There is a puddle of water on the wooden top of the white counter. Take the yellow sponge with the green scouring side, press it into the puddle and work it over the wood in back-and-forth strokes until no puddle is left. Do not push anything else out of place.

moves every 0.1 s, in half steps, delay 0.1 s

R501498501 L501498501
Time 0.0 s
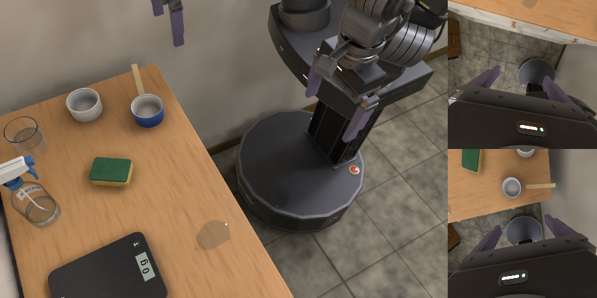C558 R470649425500600500453500588110e529574485 L554644358500600500453500588110e618567413

L494502503
L483506503500502503500
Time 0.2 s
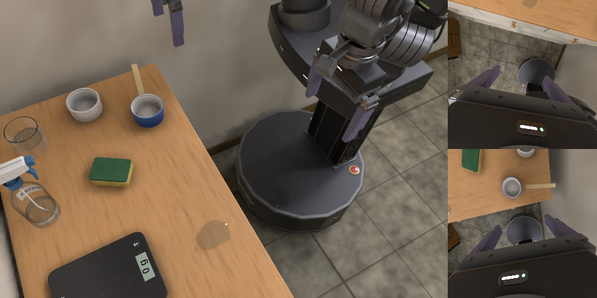C558 R470649425500600500453500588110e529574485 L554644358500600500453500588110e617567413

L462514502499506507500
L439522500497510509495
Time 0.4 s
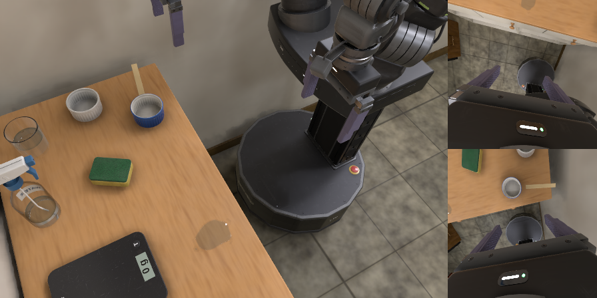C558 R470649425500600500453500588110e529574485 L548646358497600500455499589106e617567410

L421530498497512511500
L410536501497512514500
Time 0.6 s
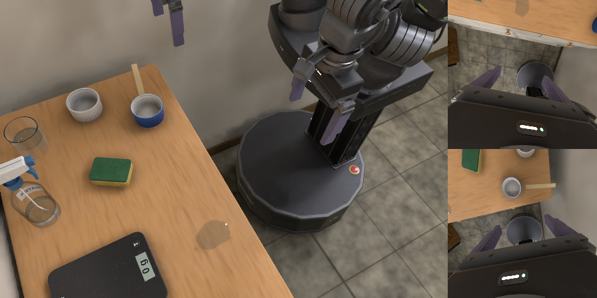C558 R470649425500600500453500588110e529574485 L541649357494600499459498591105e615568403

L404538501496514516500
L402538503495514514496
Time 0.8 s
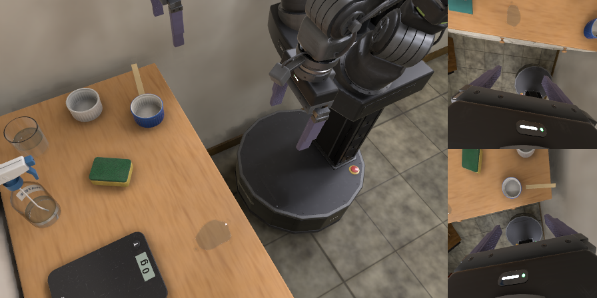C558 R470649425500600500453500588110e529574485 L530654357489599499464497593105e612569395

L401536502496514516500
L400532500496514516500
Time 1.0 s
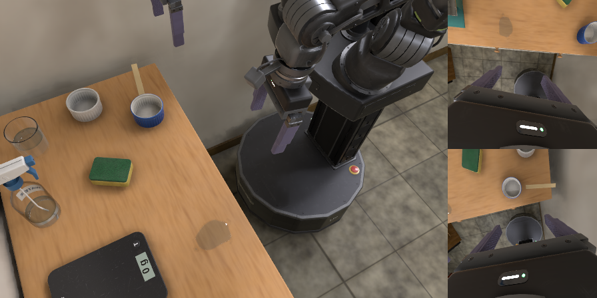C558 R470649425500600500453500588110e529574485 L520658358485599498469497595101e609572385

L398532502496514516500
L400534503496514516496
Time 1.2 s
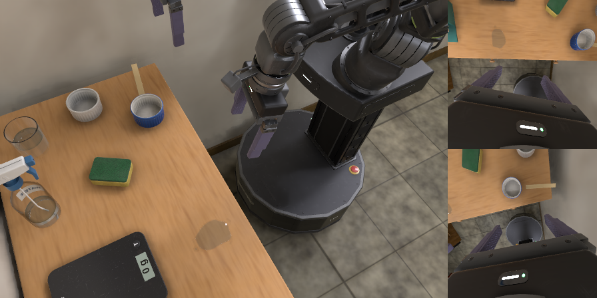C558 R470649425500600500453500588110e529574485 L508662358479598498474496596101e603577376

L402536503496514516500
L404536501496514516500e444548446
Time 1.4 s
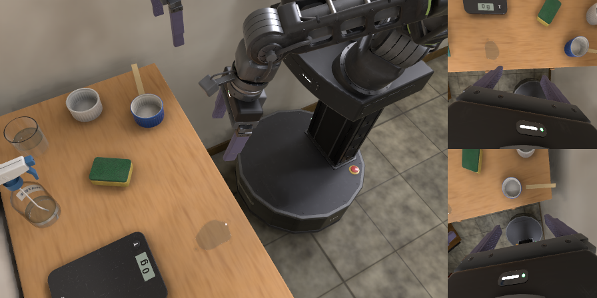C558 R470649425500600500453500588110e529574485 L497666358474597498479496598097e597582370

L404536501496514516500e443550453
L404536501496514516496e440548464
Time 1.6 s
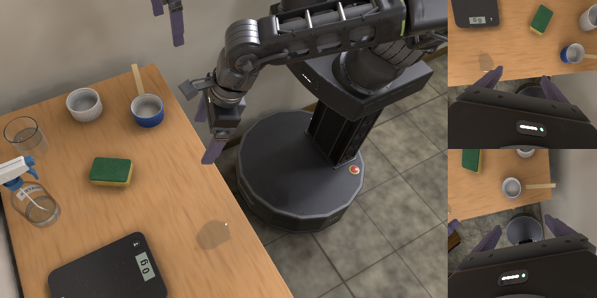C558 R470649425500600500453500588110e529574485 L487670358469595499485496599097e590587364

L404536501496514516500e437548473
L404536504496514516500e437550478
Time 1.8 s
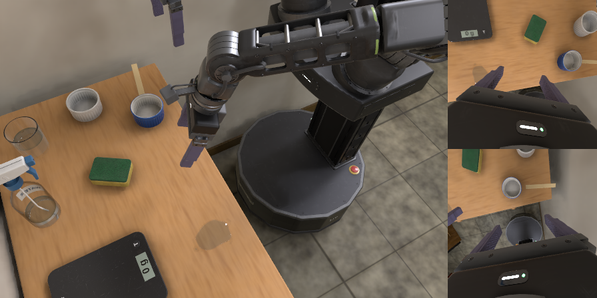C558 R470649425500600500453500588110e529574485 L476674358465594500490496599093e583593361

L404536504496514516500e438554484
L404534501495514517495e435558490
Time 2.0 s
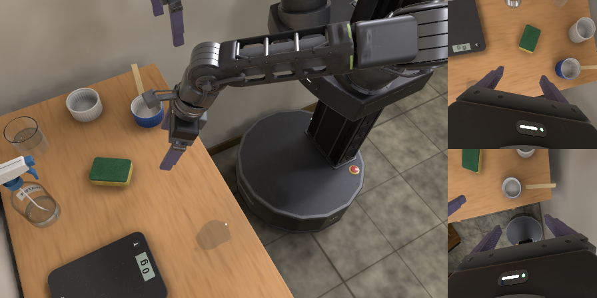C558 R470649425500600500453500588110e529574485 L465678359460592501496497600093e576599359

L408536497495514517500e439558494
L415538496495514517500e443560495
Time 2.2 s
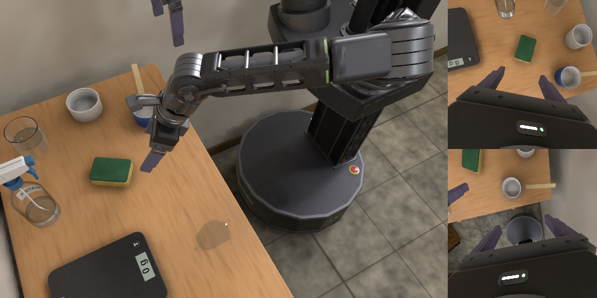C558 R470649425500600500453500588110e529574485 L455683359455589503502498600088e569605359

L425544497496510513500
L435550498
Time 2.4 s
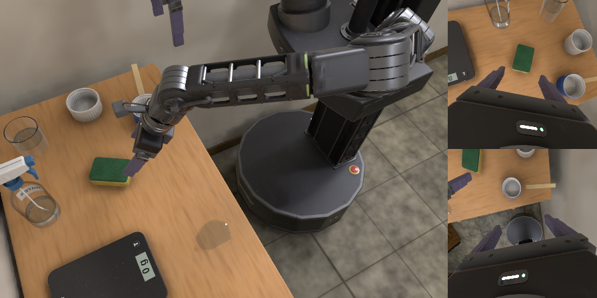C558 R470649425500600500453500588110e529575485 L445689358451587504506499600088e563612359

L455546498
L473532499
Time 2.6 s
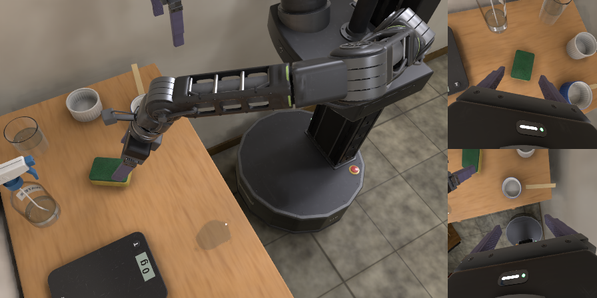C558 R469649425500600500453500588110e529575485 L441693358451587504507499600088e558618360

L489516500
L497504500499500501500
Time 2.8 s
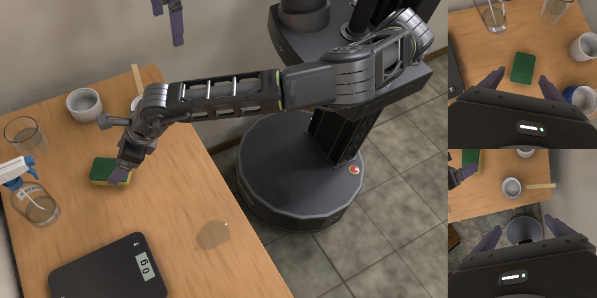C558 R470649425500600500453500588110e529574486 L439695358450587504506500600088e556619361

hold
hold
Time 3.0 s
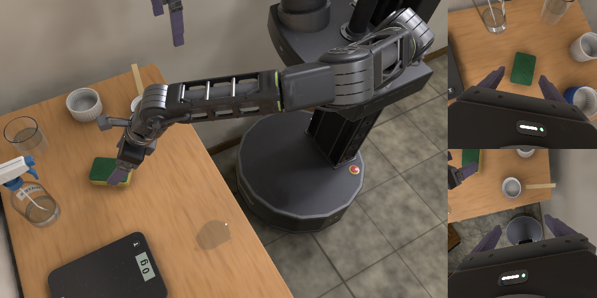C558 R470649425500600500453500588110e529574486 L439696358450587503506500600088e556619361

hold
hold
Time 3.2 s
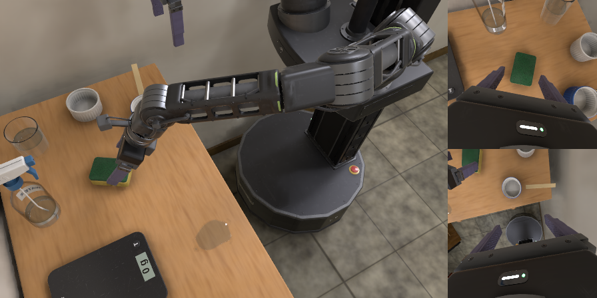C558 R470649425500600500453500588110e529575485 L439696358450587503506500600088e556619361

hold
L503496503
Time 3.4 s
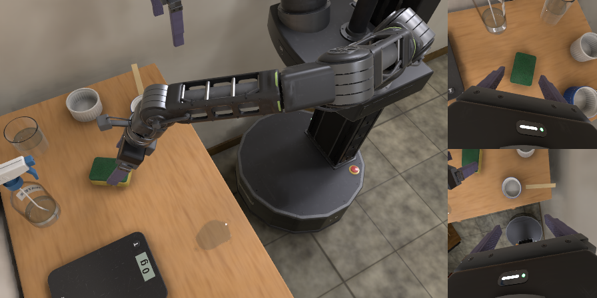C558 R470649425500600500453500588110e529575485 L439696358450587503506500600088e556619361

hold
hold
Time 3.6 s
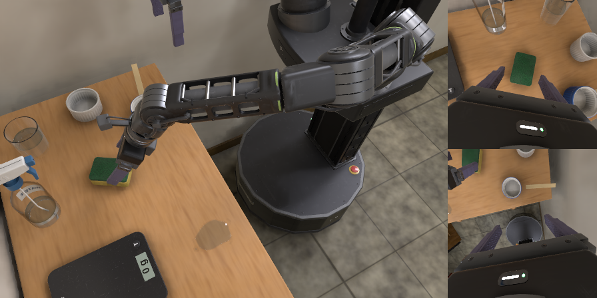C558 R470649425500600500453500588110e529575485 L439695358450587503506500600088e556619361

L501498501500500500503
L496506501
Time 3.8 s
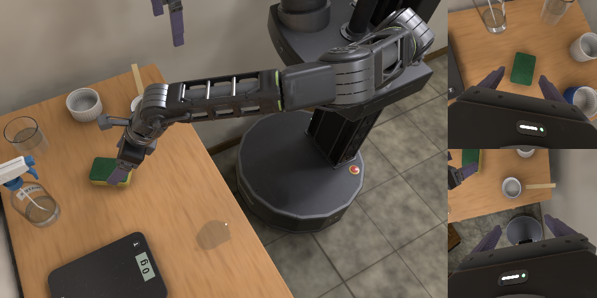C558 R470649425500600500453500588110e529575485 L439695358450587503506500600088e556619361

L490518504500500500497
L482532507
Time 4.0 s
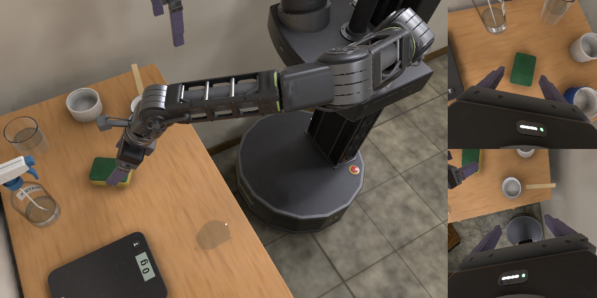C558 R470649425500600500453500588110e529575485 L438697358450587503506500600091e555621361

L476540507499500501493
L480536506
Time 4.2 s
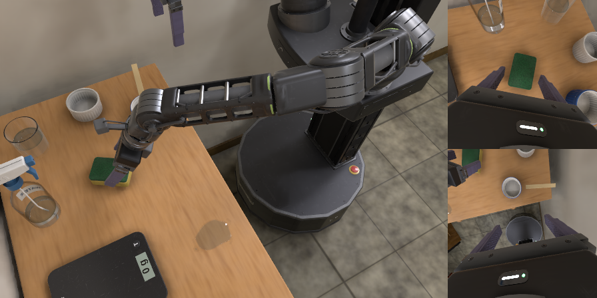C558 R470649425500600500453500588110e529575485 L435702359450587503506500600084e552624363

L486524506
L494510503
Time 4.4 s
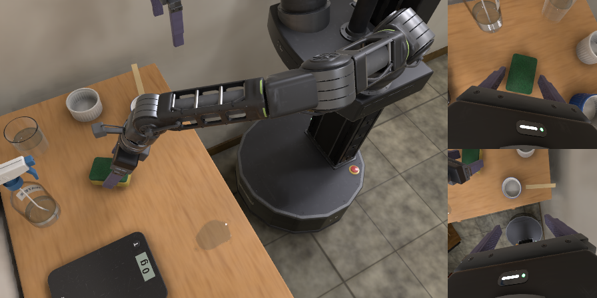C558 R470649425500600500453500588110e529575485 L433705360450587503507500600084e550627364

L499502501
hold
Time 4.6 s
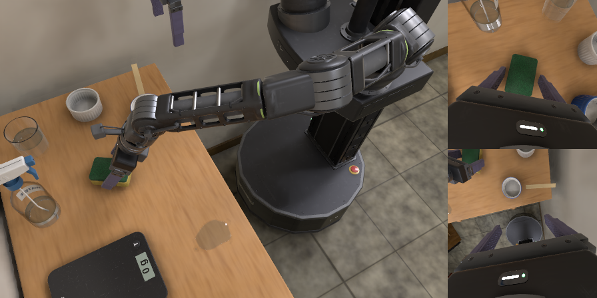C558 R470649425500600500453500588110e529574485 L433706359450586503506500600084e549627364

L501498501500500500467
hold
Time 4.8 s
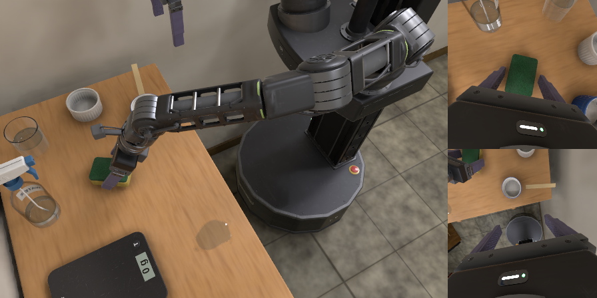C558 R470649425500600500453500588110e529575485 L433706359450587503506500600084e549627364

hold
hold
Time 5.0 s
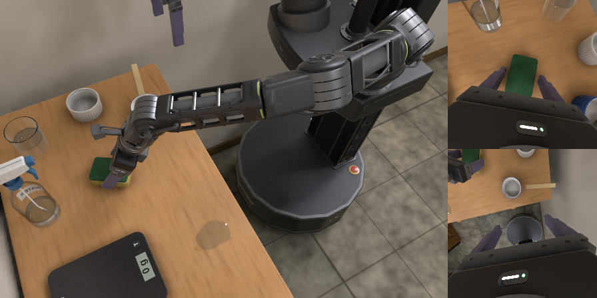C558 R470649425500600500453500588110e529575485 L433706359450587503506500600074e549627364

hold
hold
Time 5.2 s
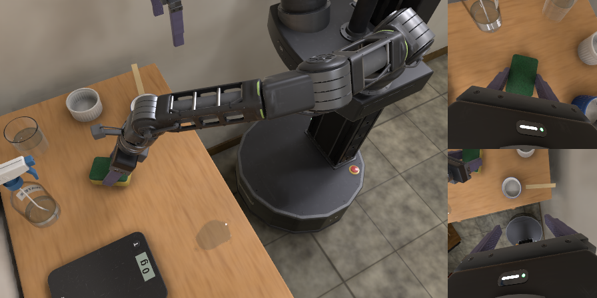C558 R470649425500600500453500588110e529575485 L433706359450586503506500600056e549627364

hold
hold
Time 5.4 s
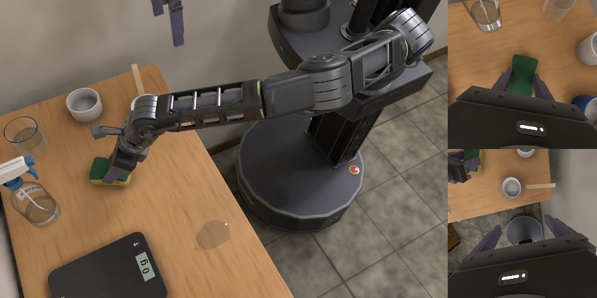C558 R470649425500600500453500588110e529575485 L433705359450586503506500600052e549627364

hold
hold
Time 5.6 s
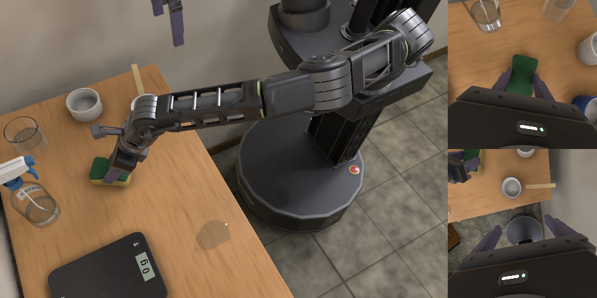C558 R470649425500600500453500588110e529575485 L433705359450586503506500600052e549627364

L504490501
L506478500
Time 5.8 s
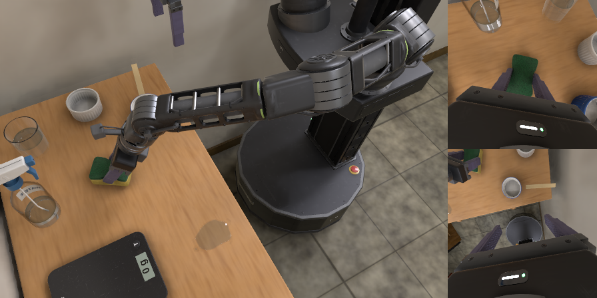C558 R470649425500600500453500588110e529575485 L433705359450587503506500600052e550627364

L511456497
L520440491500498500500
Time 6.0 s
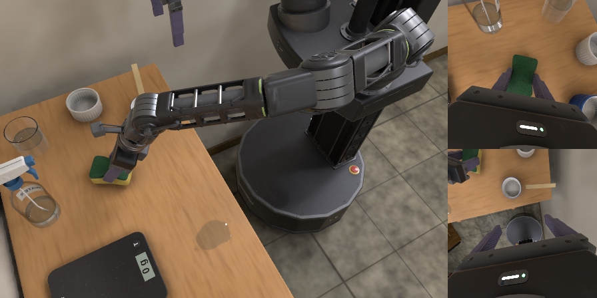C558 R470649425500600500453500588110e529575485 L434701359450586503506500600054e551624364

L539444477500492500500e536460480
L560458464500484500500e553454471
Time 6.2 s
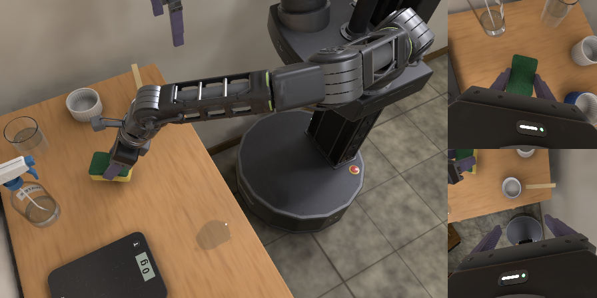C558 R470649425500600500453500588110e529574485 L438694357450586501503500600060e555619361

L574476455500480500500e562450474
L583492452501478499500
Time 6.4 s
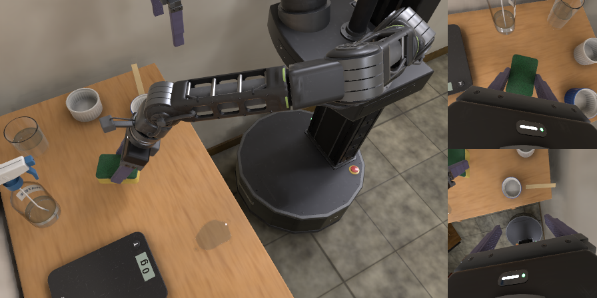C558 R470649425500600500453500588110e529574485 L445692352449586497496501600063e562613358

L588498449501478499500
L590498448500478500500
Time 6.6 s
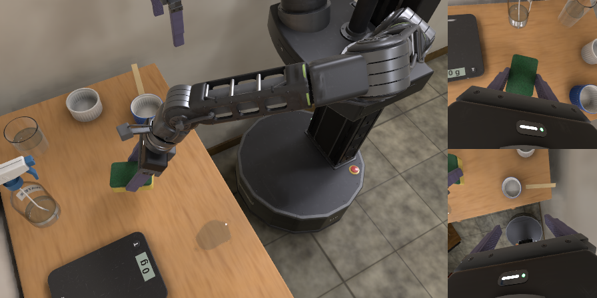C558 R470649425500600500453500588110e529574485 L455692346450586493487500599064e570607357

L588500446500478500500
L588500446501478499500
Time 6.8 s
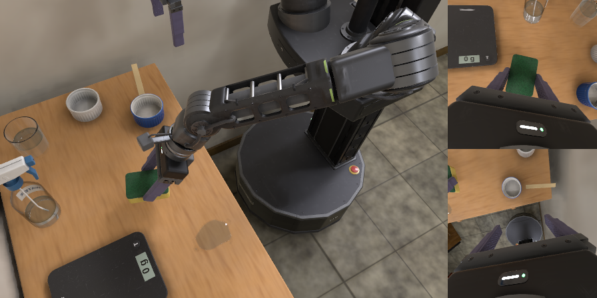C558 R470649425500600500453500588110e529574485 L467692338451586488476500597062e577602356

L590502448501478499500
L588502449499478499500
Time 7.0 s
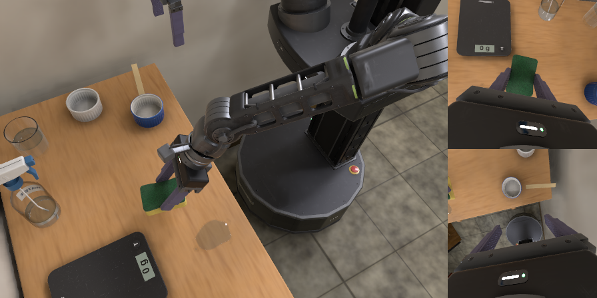C558 R470649425500600500453500588110e529574485 L474692334452586485470500595052e583598357

L587500451499476499500e547470509
L581500456501476499500
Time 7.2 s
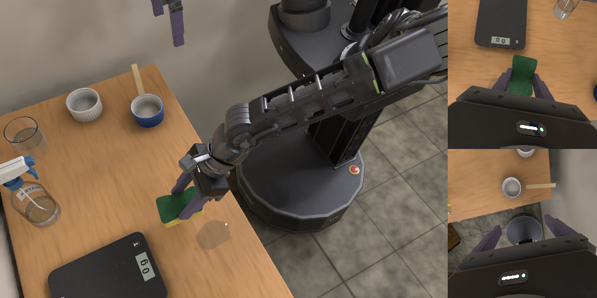C558 R470649425500600500453500588110e529574485 L484692328453586480462500592052e589594358

L567510465501482499500
L551522474500488500500
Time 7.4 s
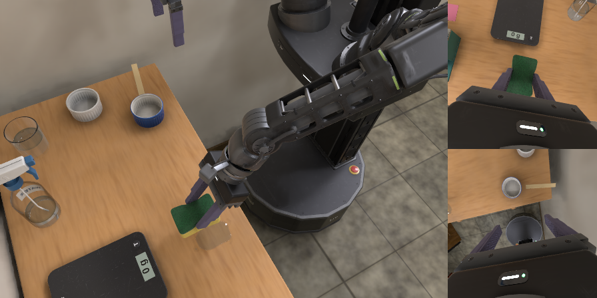C558 R470649425500600500453500588110e529574485 L492693323455586478455500589052e593592359

L534536480
L524546487
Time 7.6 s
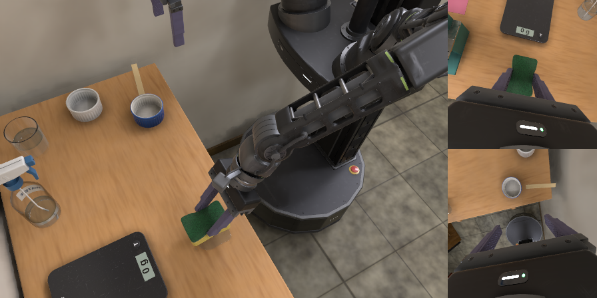C558 R470649425500600500453500588110e529574485 L496697321455586476453500588052e593592359

L514540494
L506524500499500499500
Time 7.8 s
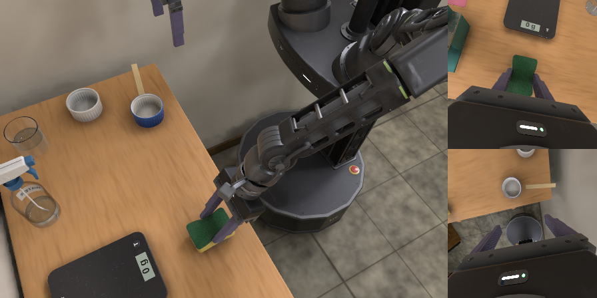C558 R470649425500600500453500588110e529574485 L497702320455586477453500588052e593593358

L503510503
hold
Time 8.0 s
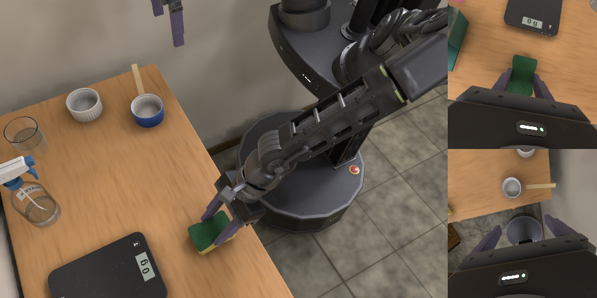C558 R470649425500600500453500588110e529574485 L497704320456587476453500588052e592594358

hold
hold
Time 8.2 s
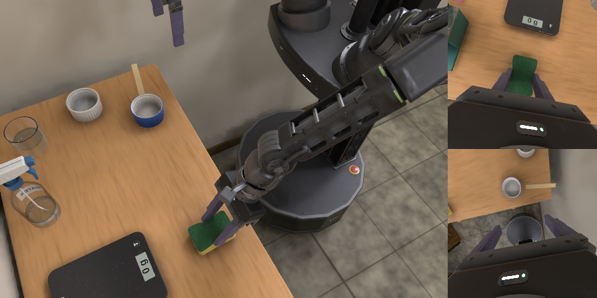C558 R470649425500600500453500588110e529574485 L497704320456587476453500588052e592594358

hold
hold
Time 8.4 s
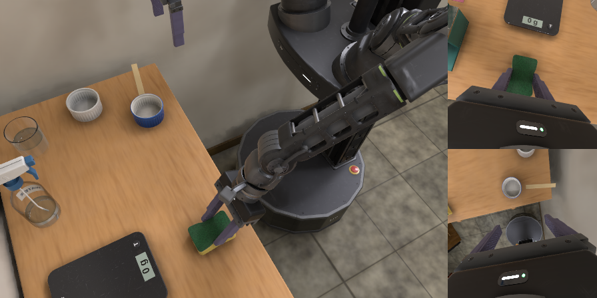C558 R470649425500600500453500588110e529574485 L497704320456587476453500588052e592594358

L500498503
hold
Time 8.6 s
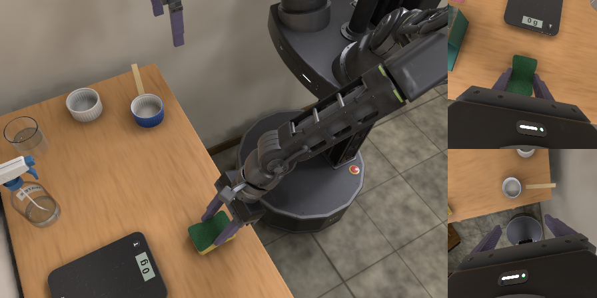C558 R470649425500600500453500588110e529574485 L497704320456587476453500588052e592594358

hold
hold
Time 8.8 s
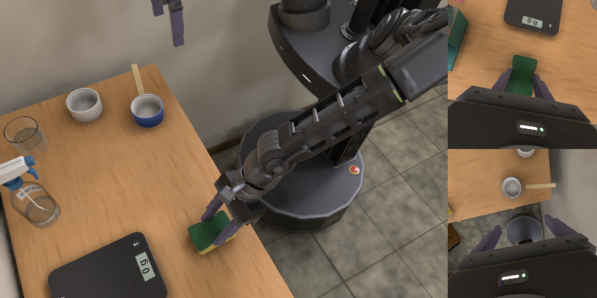C558 R470649425500600500453500588110e529574485 L497704320456587476453500588052e592594358

L501502501
L501512501
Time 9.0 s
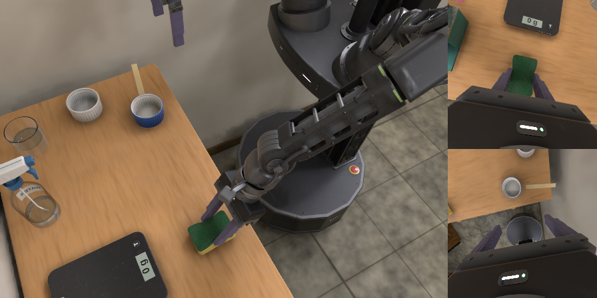C558 R470649425500600500453500588110e529574485 L497704320456587476453500588052e591594358

L501514501
L501508501
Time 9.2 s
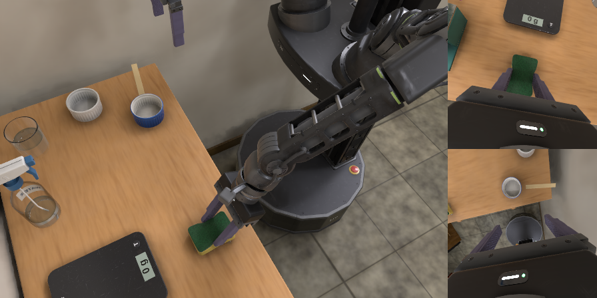C558 R470649425500600500453500588110e529574485 L497706320456586476453500588052e591594357

L501504501
hold
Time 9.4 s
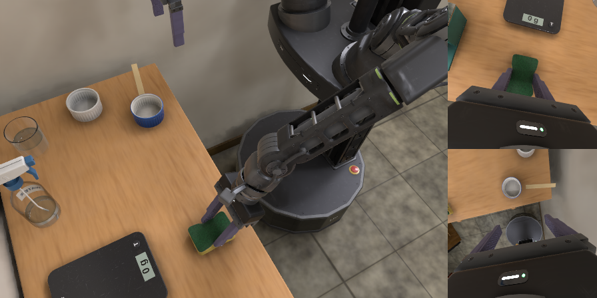C558 R470649425500600500453500588110e529574485 L497706320456586476453500588052e590594357

L505502486
L512500456
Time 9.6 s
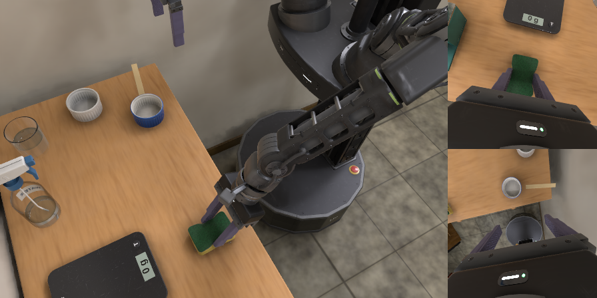C558 R470649425500600500453500588110e529574485 L497706319456586476453500588052e591595357

L513500443
L508498457
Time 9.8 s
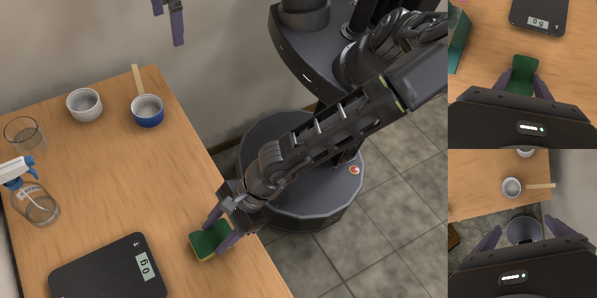C558 R470649425500600500453500588110e529574485 L498706312456587476453500588052e593598354

L497496489
L488498519
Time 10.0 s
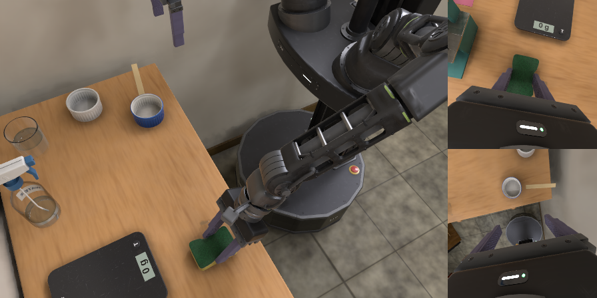C558 R470649425500600500453500588110e529574485 L498706311456587476453500588052e593599353

L474498544
L467498563
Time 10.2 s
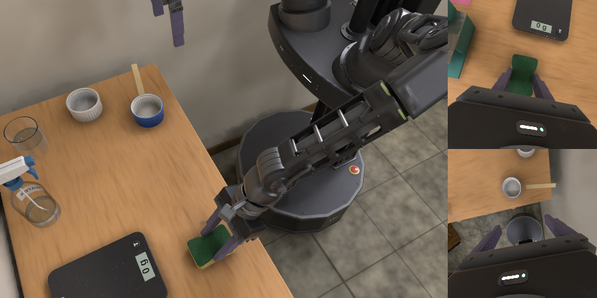C558 R470649425500600500453500588110e529574485 L496706315456586476453500588052e590597355

L467500566
L471500556
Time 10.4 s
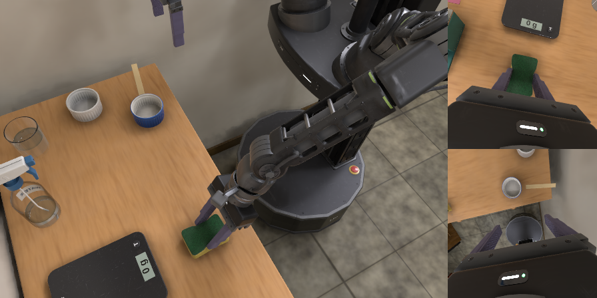C558 R470649425500600500453500588110e529574485 L492706322456586476453500588052e586595358

L484500534
L503500511
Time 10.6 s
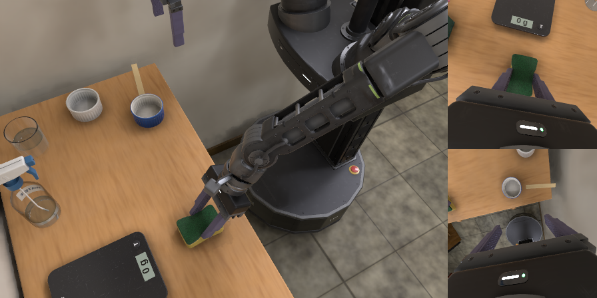C558 R470649425500600500453500588110e529574485 L490706326456587476452501588052e584594359

L524502487
L542504465
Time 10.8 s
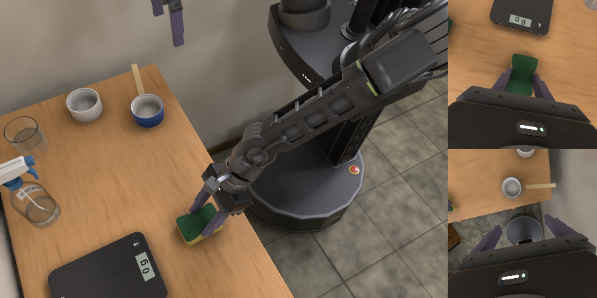C558 R470649425500600500453500588110e529574485 L492706325456586476453500588052e586594359

L553504451
L556506445
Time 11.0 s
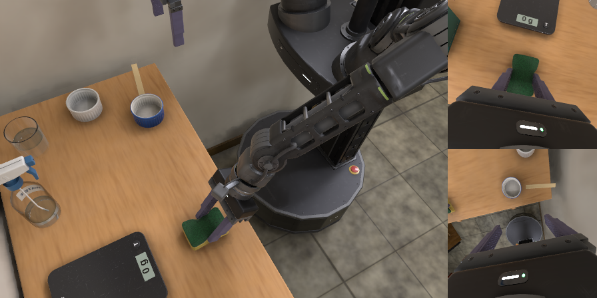C558 R470649425500600500453500588110e529574485 L498706318456586476453500588052e589594358

L550508454
L539508471
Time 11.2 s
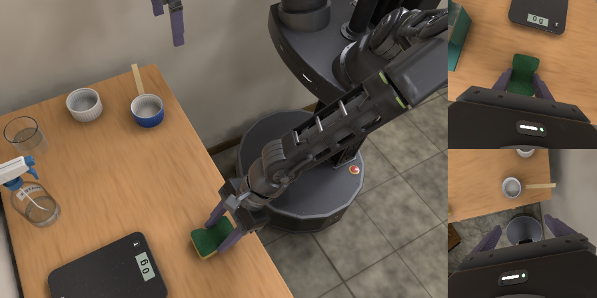C558 R470649425500600500453500588110e529574485 L502707315455586476453500588052e593595356

L521508495
L500508520
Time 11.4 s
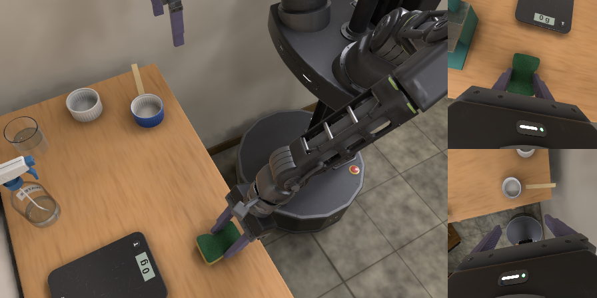C558 R470649425500600500453500588110e529574485 L503707314455586476453500588052e594595356

L484506543
L471504564
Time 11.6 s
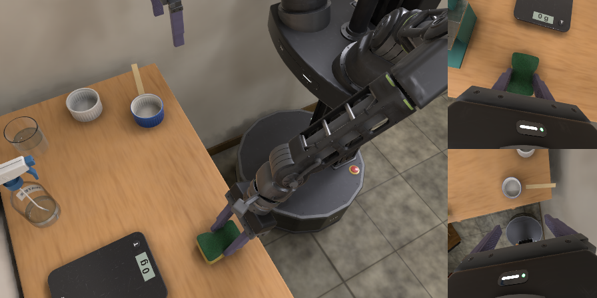C558 R470649425500600500453500588110e529574485 L501707319456586476452500588052e592593358

L466502570
L470502560
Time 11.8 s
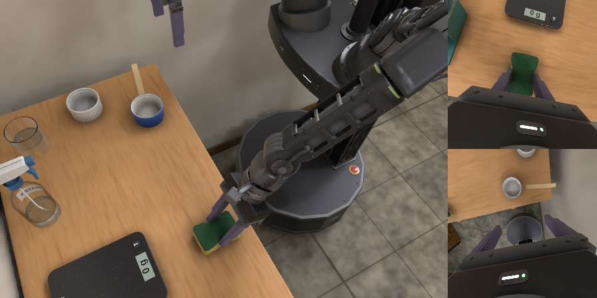C558 R470649425500600500453500588110e529574485 L498707324456586475452501588052e588591361

L482504538
L495504511
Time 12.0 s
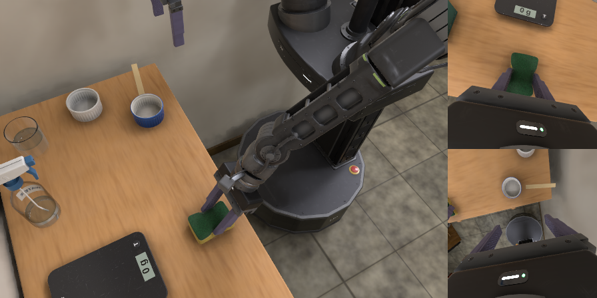C558 R470649425500600500453500588110e529574485 L496707328456586475452501588052e585590363

L507502482
L518502456
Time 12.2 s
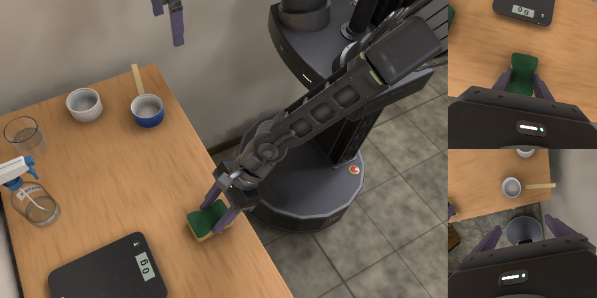C558 R470649425500600500453500588110e529574485 L496707327456586476453501588052e586591362

L526502436
L531502430
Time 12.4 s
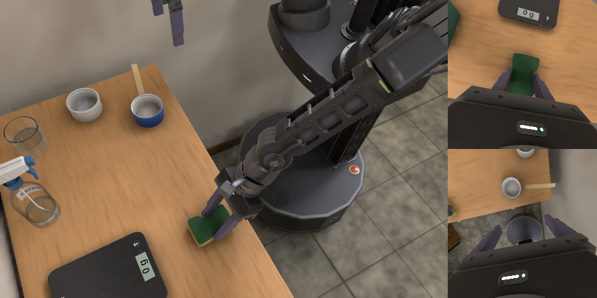C558 R470649425500600500453500588110e529574485 L498707321456586476453500588052e589593359

L526500439
L515500459
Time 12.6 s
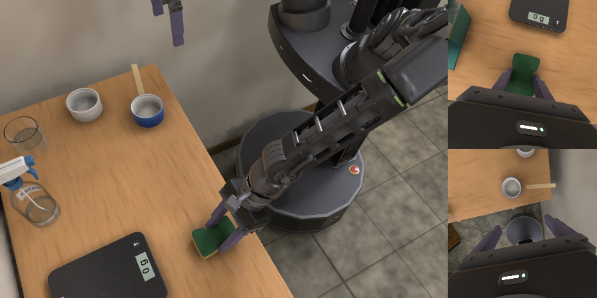C558 R470649425500600500453500588110e529574485 L501707314456587476453500588052e592595356

R501500504 L501500487
L488500519
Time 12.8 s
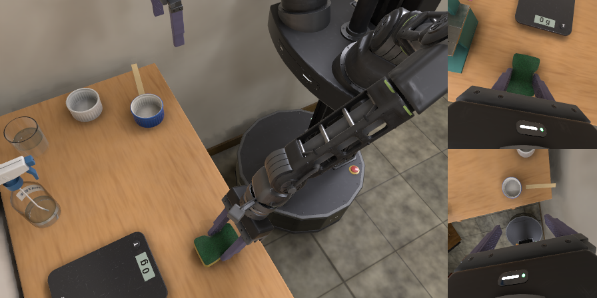C558 R470649425500600500453500588110e529574485 L501707312456587476453500588052e593596356

R500498503 L477500541
L466500561
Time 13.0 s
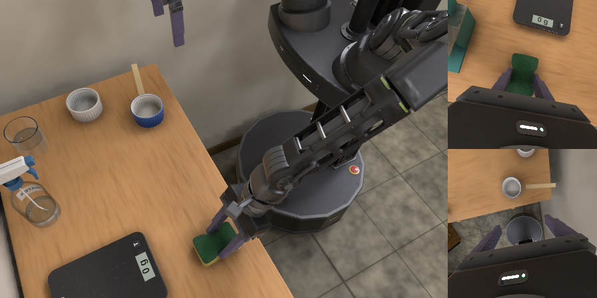C558 R470649425500600500453500588110e529574485 L499707316456586476453500588052e590594357

L464500566
L470500557
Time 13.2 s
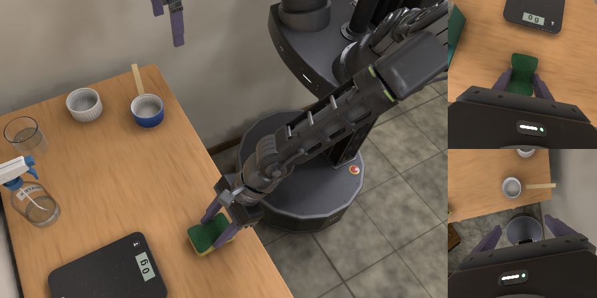C558 R470649425500600500453500588110e529574485 L495707323456586476453501588052e586592360

L484502537
L497502511
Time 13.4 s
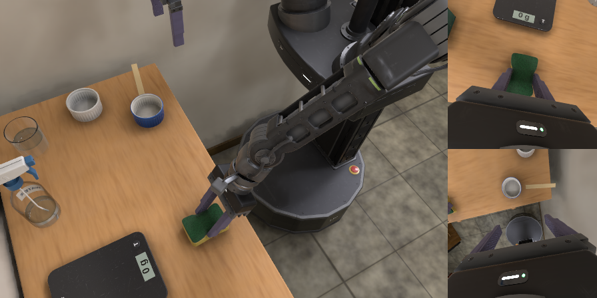C558 R470649425500600500453500588110e529574485 L493707327456586476452501588052e583591362

L510502484
L523502459
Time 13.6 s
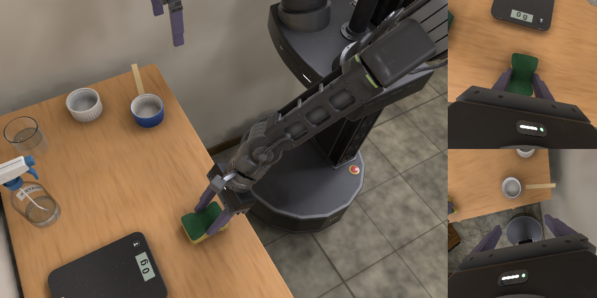C558 R470649425500600500453500588110e529574485 L493707326456586476453501588052e584592362

L528502454
L518502473
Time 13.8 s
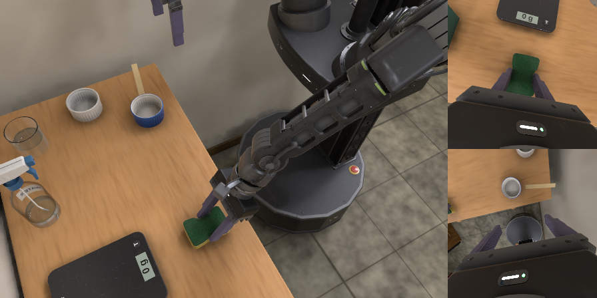C558 R470649425500600500453500588110e529574485 L496707321456586476453500588052e587593359

hold
hold
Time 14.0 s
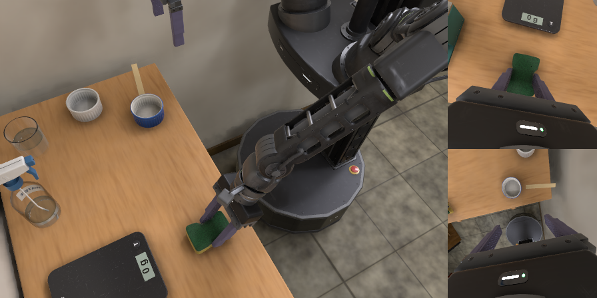C558 R470649425500600500453500588110e529574485 L496707320456586476453500588052e587593359

L503490500
L500476500
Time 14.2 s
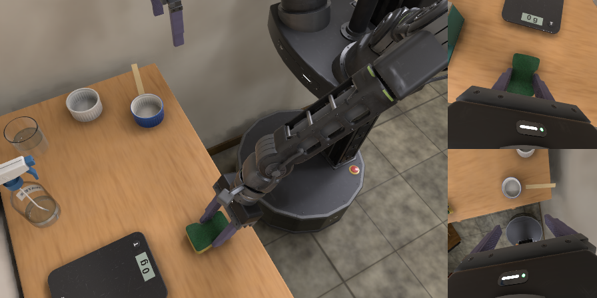C558 R470649425500600500453500588110e529574485 L496706320456587476453500588052e588593359

L489454506
L475436515500502500500
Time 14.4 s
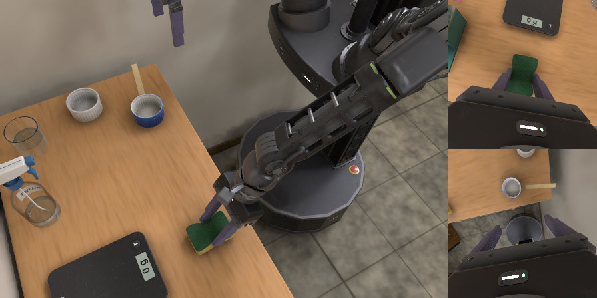C558 R470649425500600500453500588110e529574485 L495702320456587476453500588052e589592360

L452442532500510500500
L431462545500518500500
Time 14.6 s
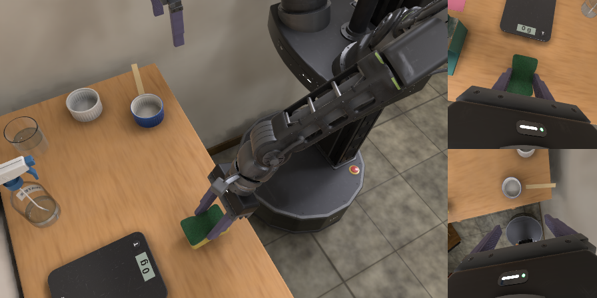C558 R470649425500600500453500588110e529574485 L491695323455587478456500590052e589591361

L417480554500522500500
R501500501 L409490557500524500500
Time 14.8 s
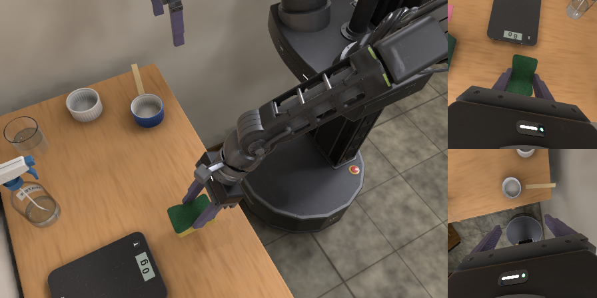C558 R470649425500600500453500588110e529574485 L482693329454587482463500593052e585593360

L406496559500526500500e447544485
L409500559499526501500e446548487
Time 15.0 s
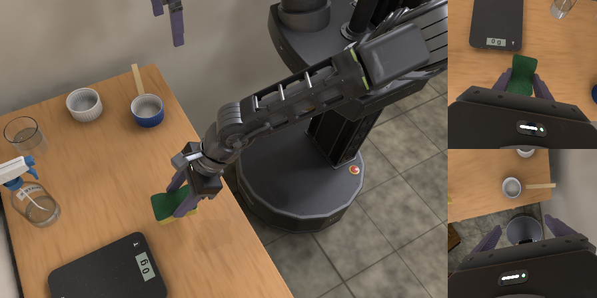C558 R470649425500600500453500588110e529574485 L471693335452587486473500596052e579598359

L410500558499524501500
L410498558500524503500
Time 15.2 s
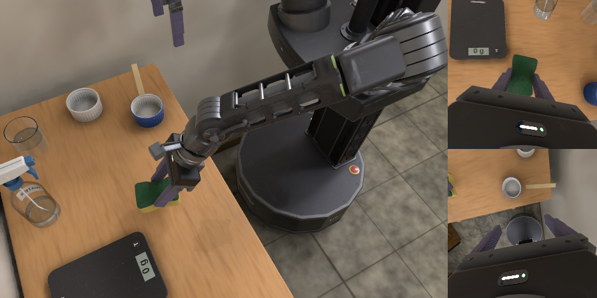C558 R470649425500600500453500588110e529574486 L461693342451587491482500598052e572603358

L409498559500524503500
L410500558499524501500
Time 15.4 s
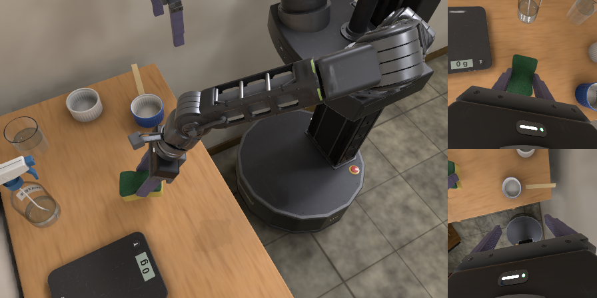C558 R470649425500600500453500588110e529574486 L451693348450587496491500600052e565608359

L426504551500524500500
L445508536500520500500
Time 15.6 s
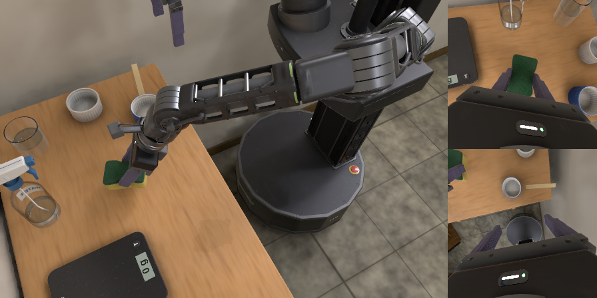C558 R470649425500600500453500588110e529574486 L442694354451587500501500600052e558615361

L459514527499512501500
L468524522
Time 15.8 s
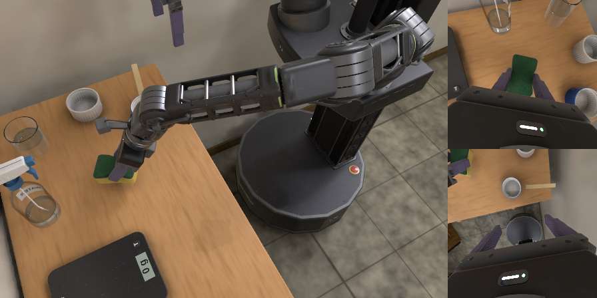C558 R470649425500600500453500588110e529574486 L437696357451587503506500600052e553619363

L476534516
L483538512
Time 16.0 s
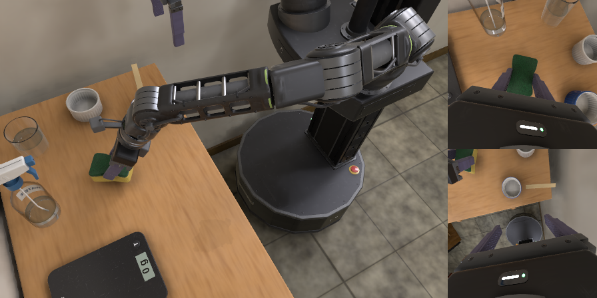C558 R470649425500600500453500588110e529574486 L434699359451587503506500600052e550622365

L492534509
L497526506
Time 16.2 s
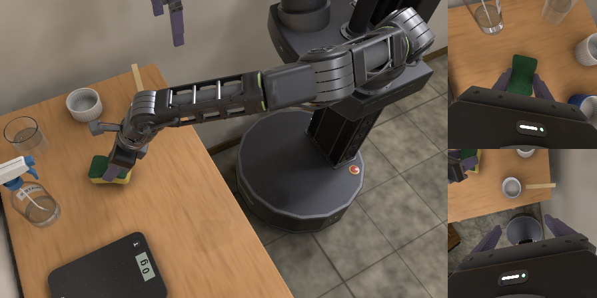C558 R470649425500600500453500588110e529574486 L433704359450587503506500600052e549624366

L500514503
hold
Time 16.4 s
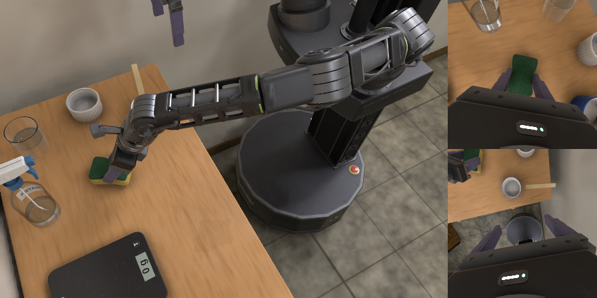C558 R470649425500600500453500588110e529574486 L433706360450587503506500600052e548625366

hold
hold
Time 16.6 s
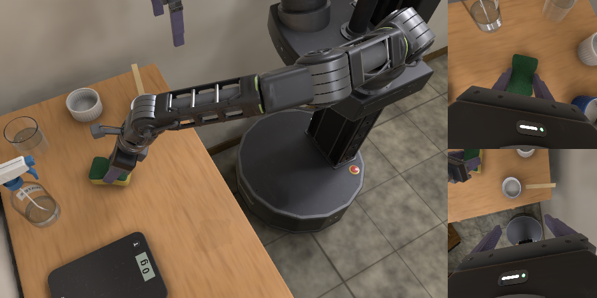C558 R470649425500600500453500588110e529574486 L433706360450587503506500600052e548625366

hold
L503500500
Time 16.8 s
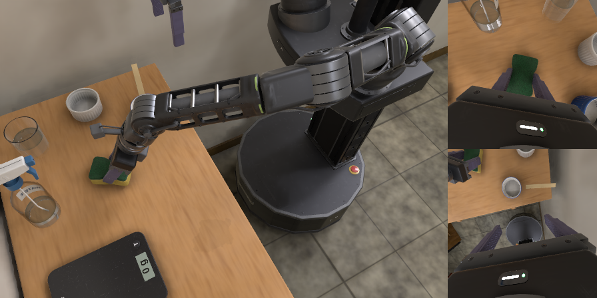C558 R470649425500600500453500588110e529574486 L433706360450587503506500600052e548625366

hold
hold
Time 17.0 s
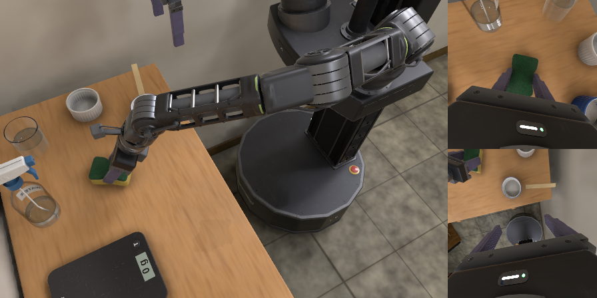C558 R470649425500600500453500588110e529574486 L433706359450587503506500600052e549625366

hold
L501500501500500500530
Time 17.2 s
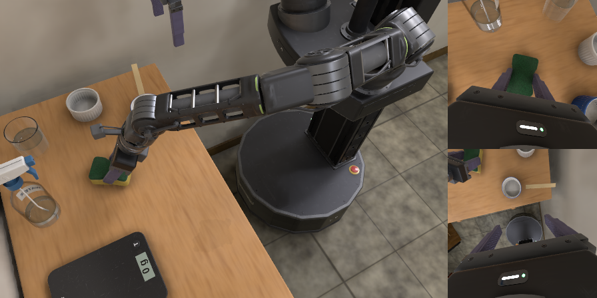C558 R470649425500600500453500588110e529574486 L433706359450587503506500600052e549625366

hold
hold
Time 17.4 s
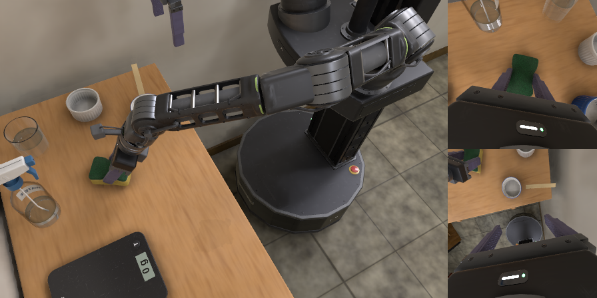C558 R470649425500600500453500588110e529574486 L433706359450587503506500600052e549625366

hold
hold
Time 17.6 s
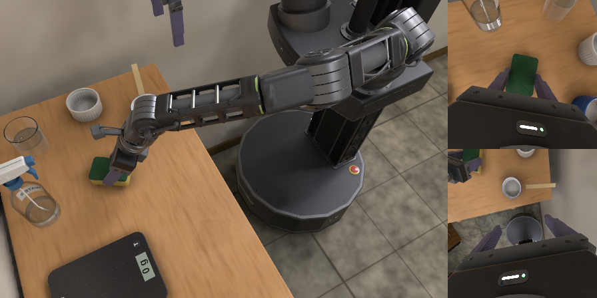C558 R470649425500600500453500588110e529574486 L433706359450587503506500600070e549626366

hold
hold
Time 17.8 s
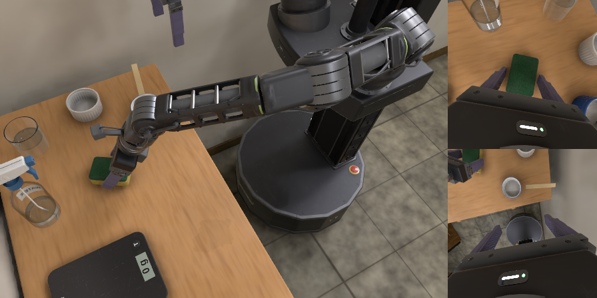C558 R470649425500600500453500588110e529574486 L433706359450587503506500600082e549626366

hold
L507490501500500500506
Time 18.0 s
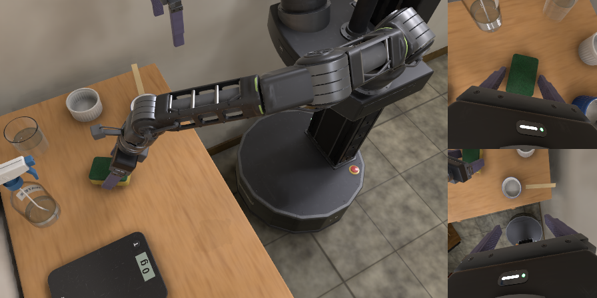C558 R470649425500600500453500588110e529574486 L433706359450587503506500600082e549626366

L514480500
L524458498
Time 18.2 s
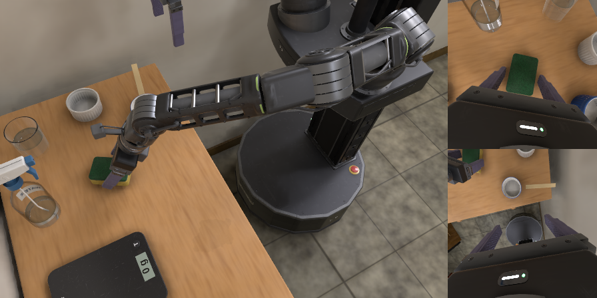C558 R470649425500600500453500588110e529574486 L434704359450587503506500600082e550623365

L537434499e539456480
L544418495e548450479
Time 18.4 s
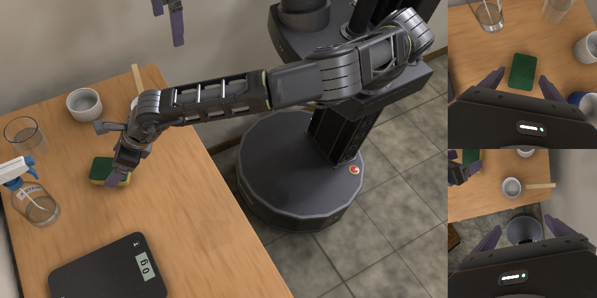C558 R470649425500600500453500588110e529574486 L438697359450587503506500600088e554618363

L544414487
L535428487
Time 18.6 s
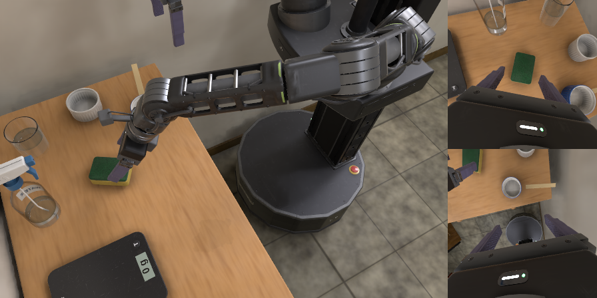C558 R470649425500600500453500588110e529574486 L443686357450586502506501600088e559612361

L522450488
L511472494
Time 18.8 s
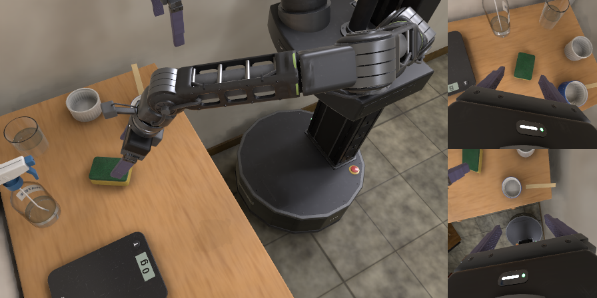C558 R470649425500600500453500588110e529574485 L445682356450587503506500600088e562609361

L506488497
hold
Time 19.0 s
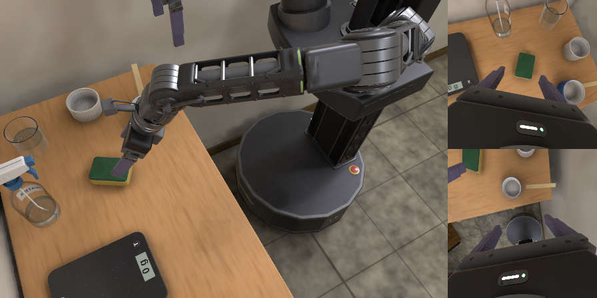C558 R470649425500600500453500588110e529574485 L445681356450587503506500600088e563609361

hold
hold
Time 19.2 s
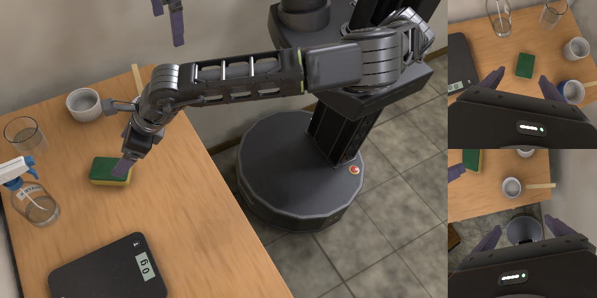C558 R470649425500600500453500588110e529574485 L445681356450587503506500600088e563609361

hold
hold
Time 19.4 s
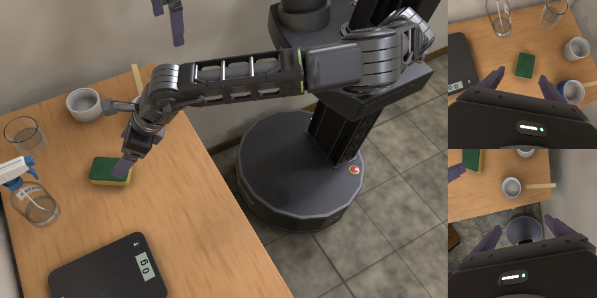C558 R470649425500600500453500588110e529574485 L445681356450587503506500600088e563609361

hold
hold
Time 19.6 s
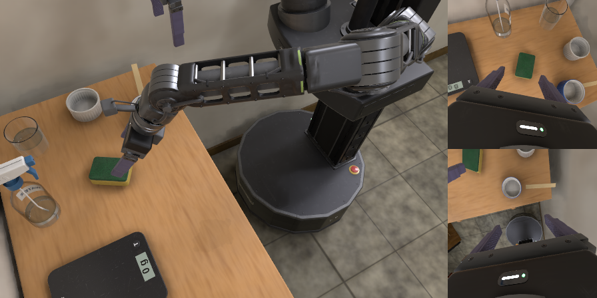C558 R470649425500600500453500588110e529574486 L445681356450587503506500600088e563609361

hold
hold
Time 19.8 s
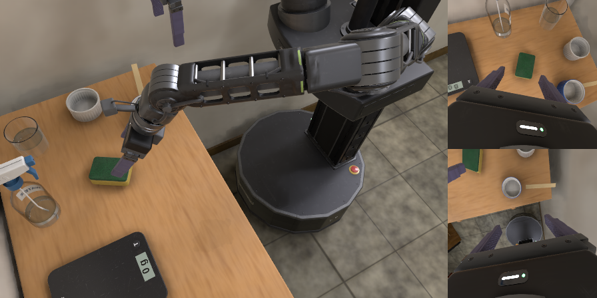C558 R470649425500600500453500588110e529574486 L445681356450587503506500600088e563609361

hold
hold
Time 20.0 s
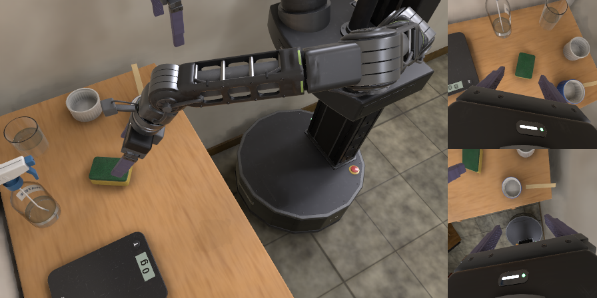C558 R470649425500600500453500588110e529574486 L445681356450587503506500600088e563609361

hold
hold
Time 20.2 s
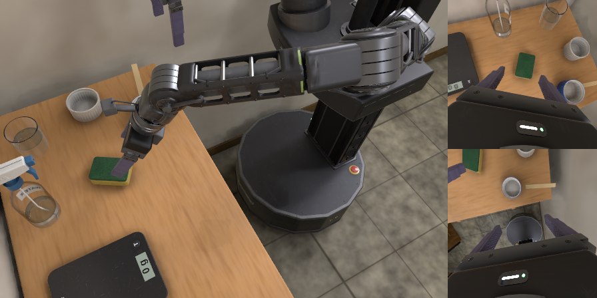C558 R470649425500600500453500588110e529574486 L445681356450587503506500600088e563609361

hold
hold
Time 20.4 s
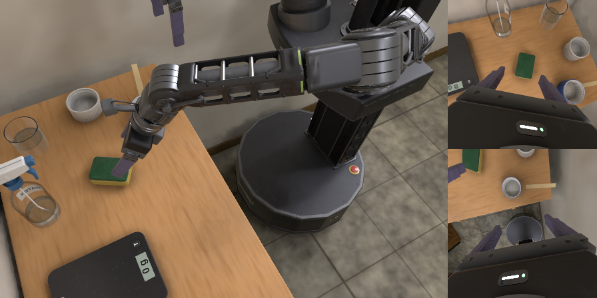C558 R470649425500600500453500588110e529574486 L445681356450587503506500600088e563609361

done
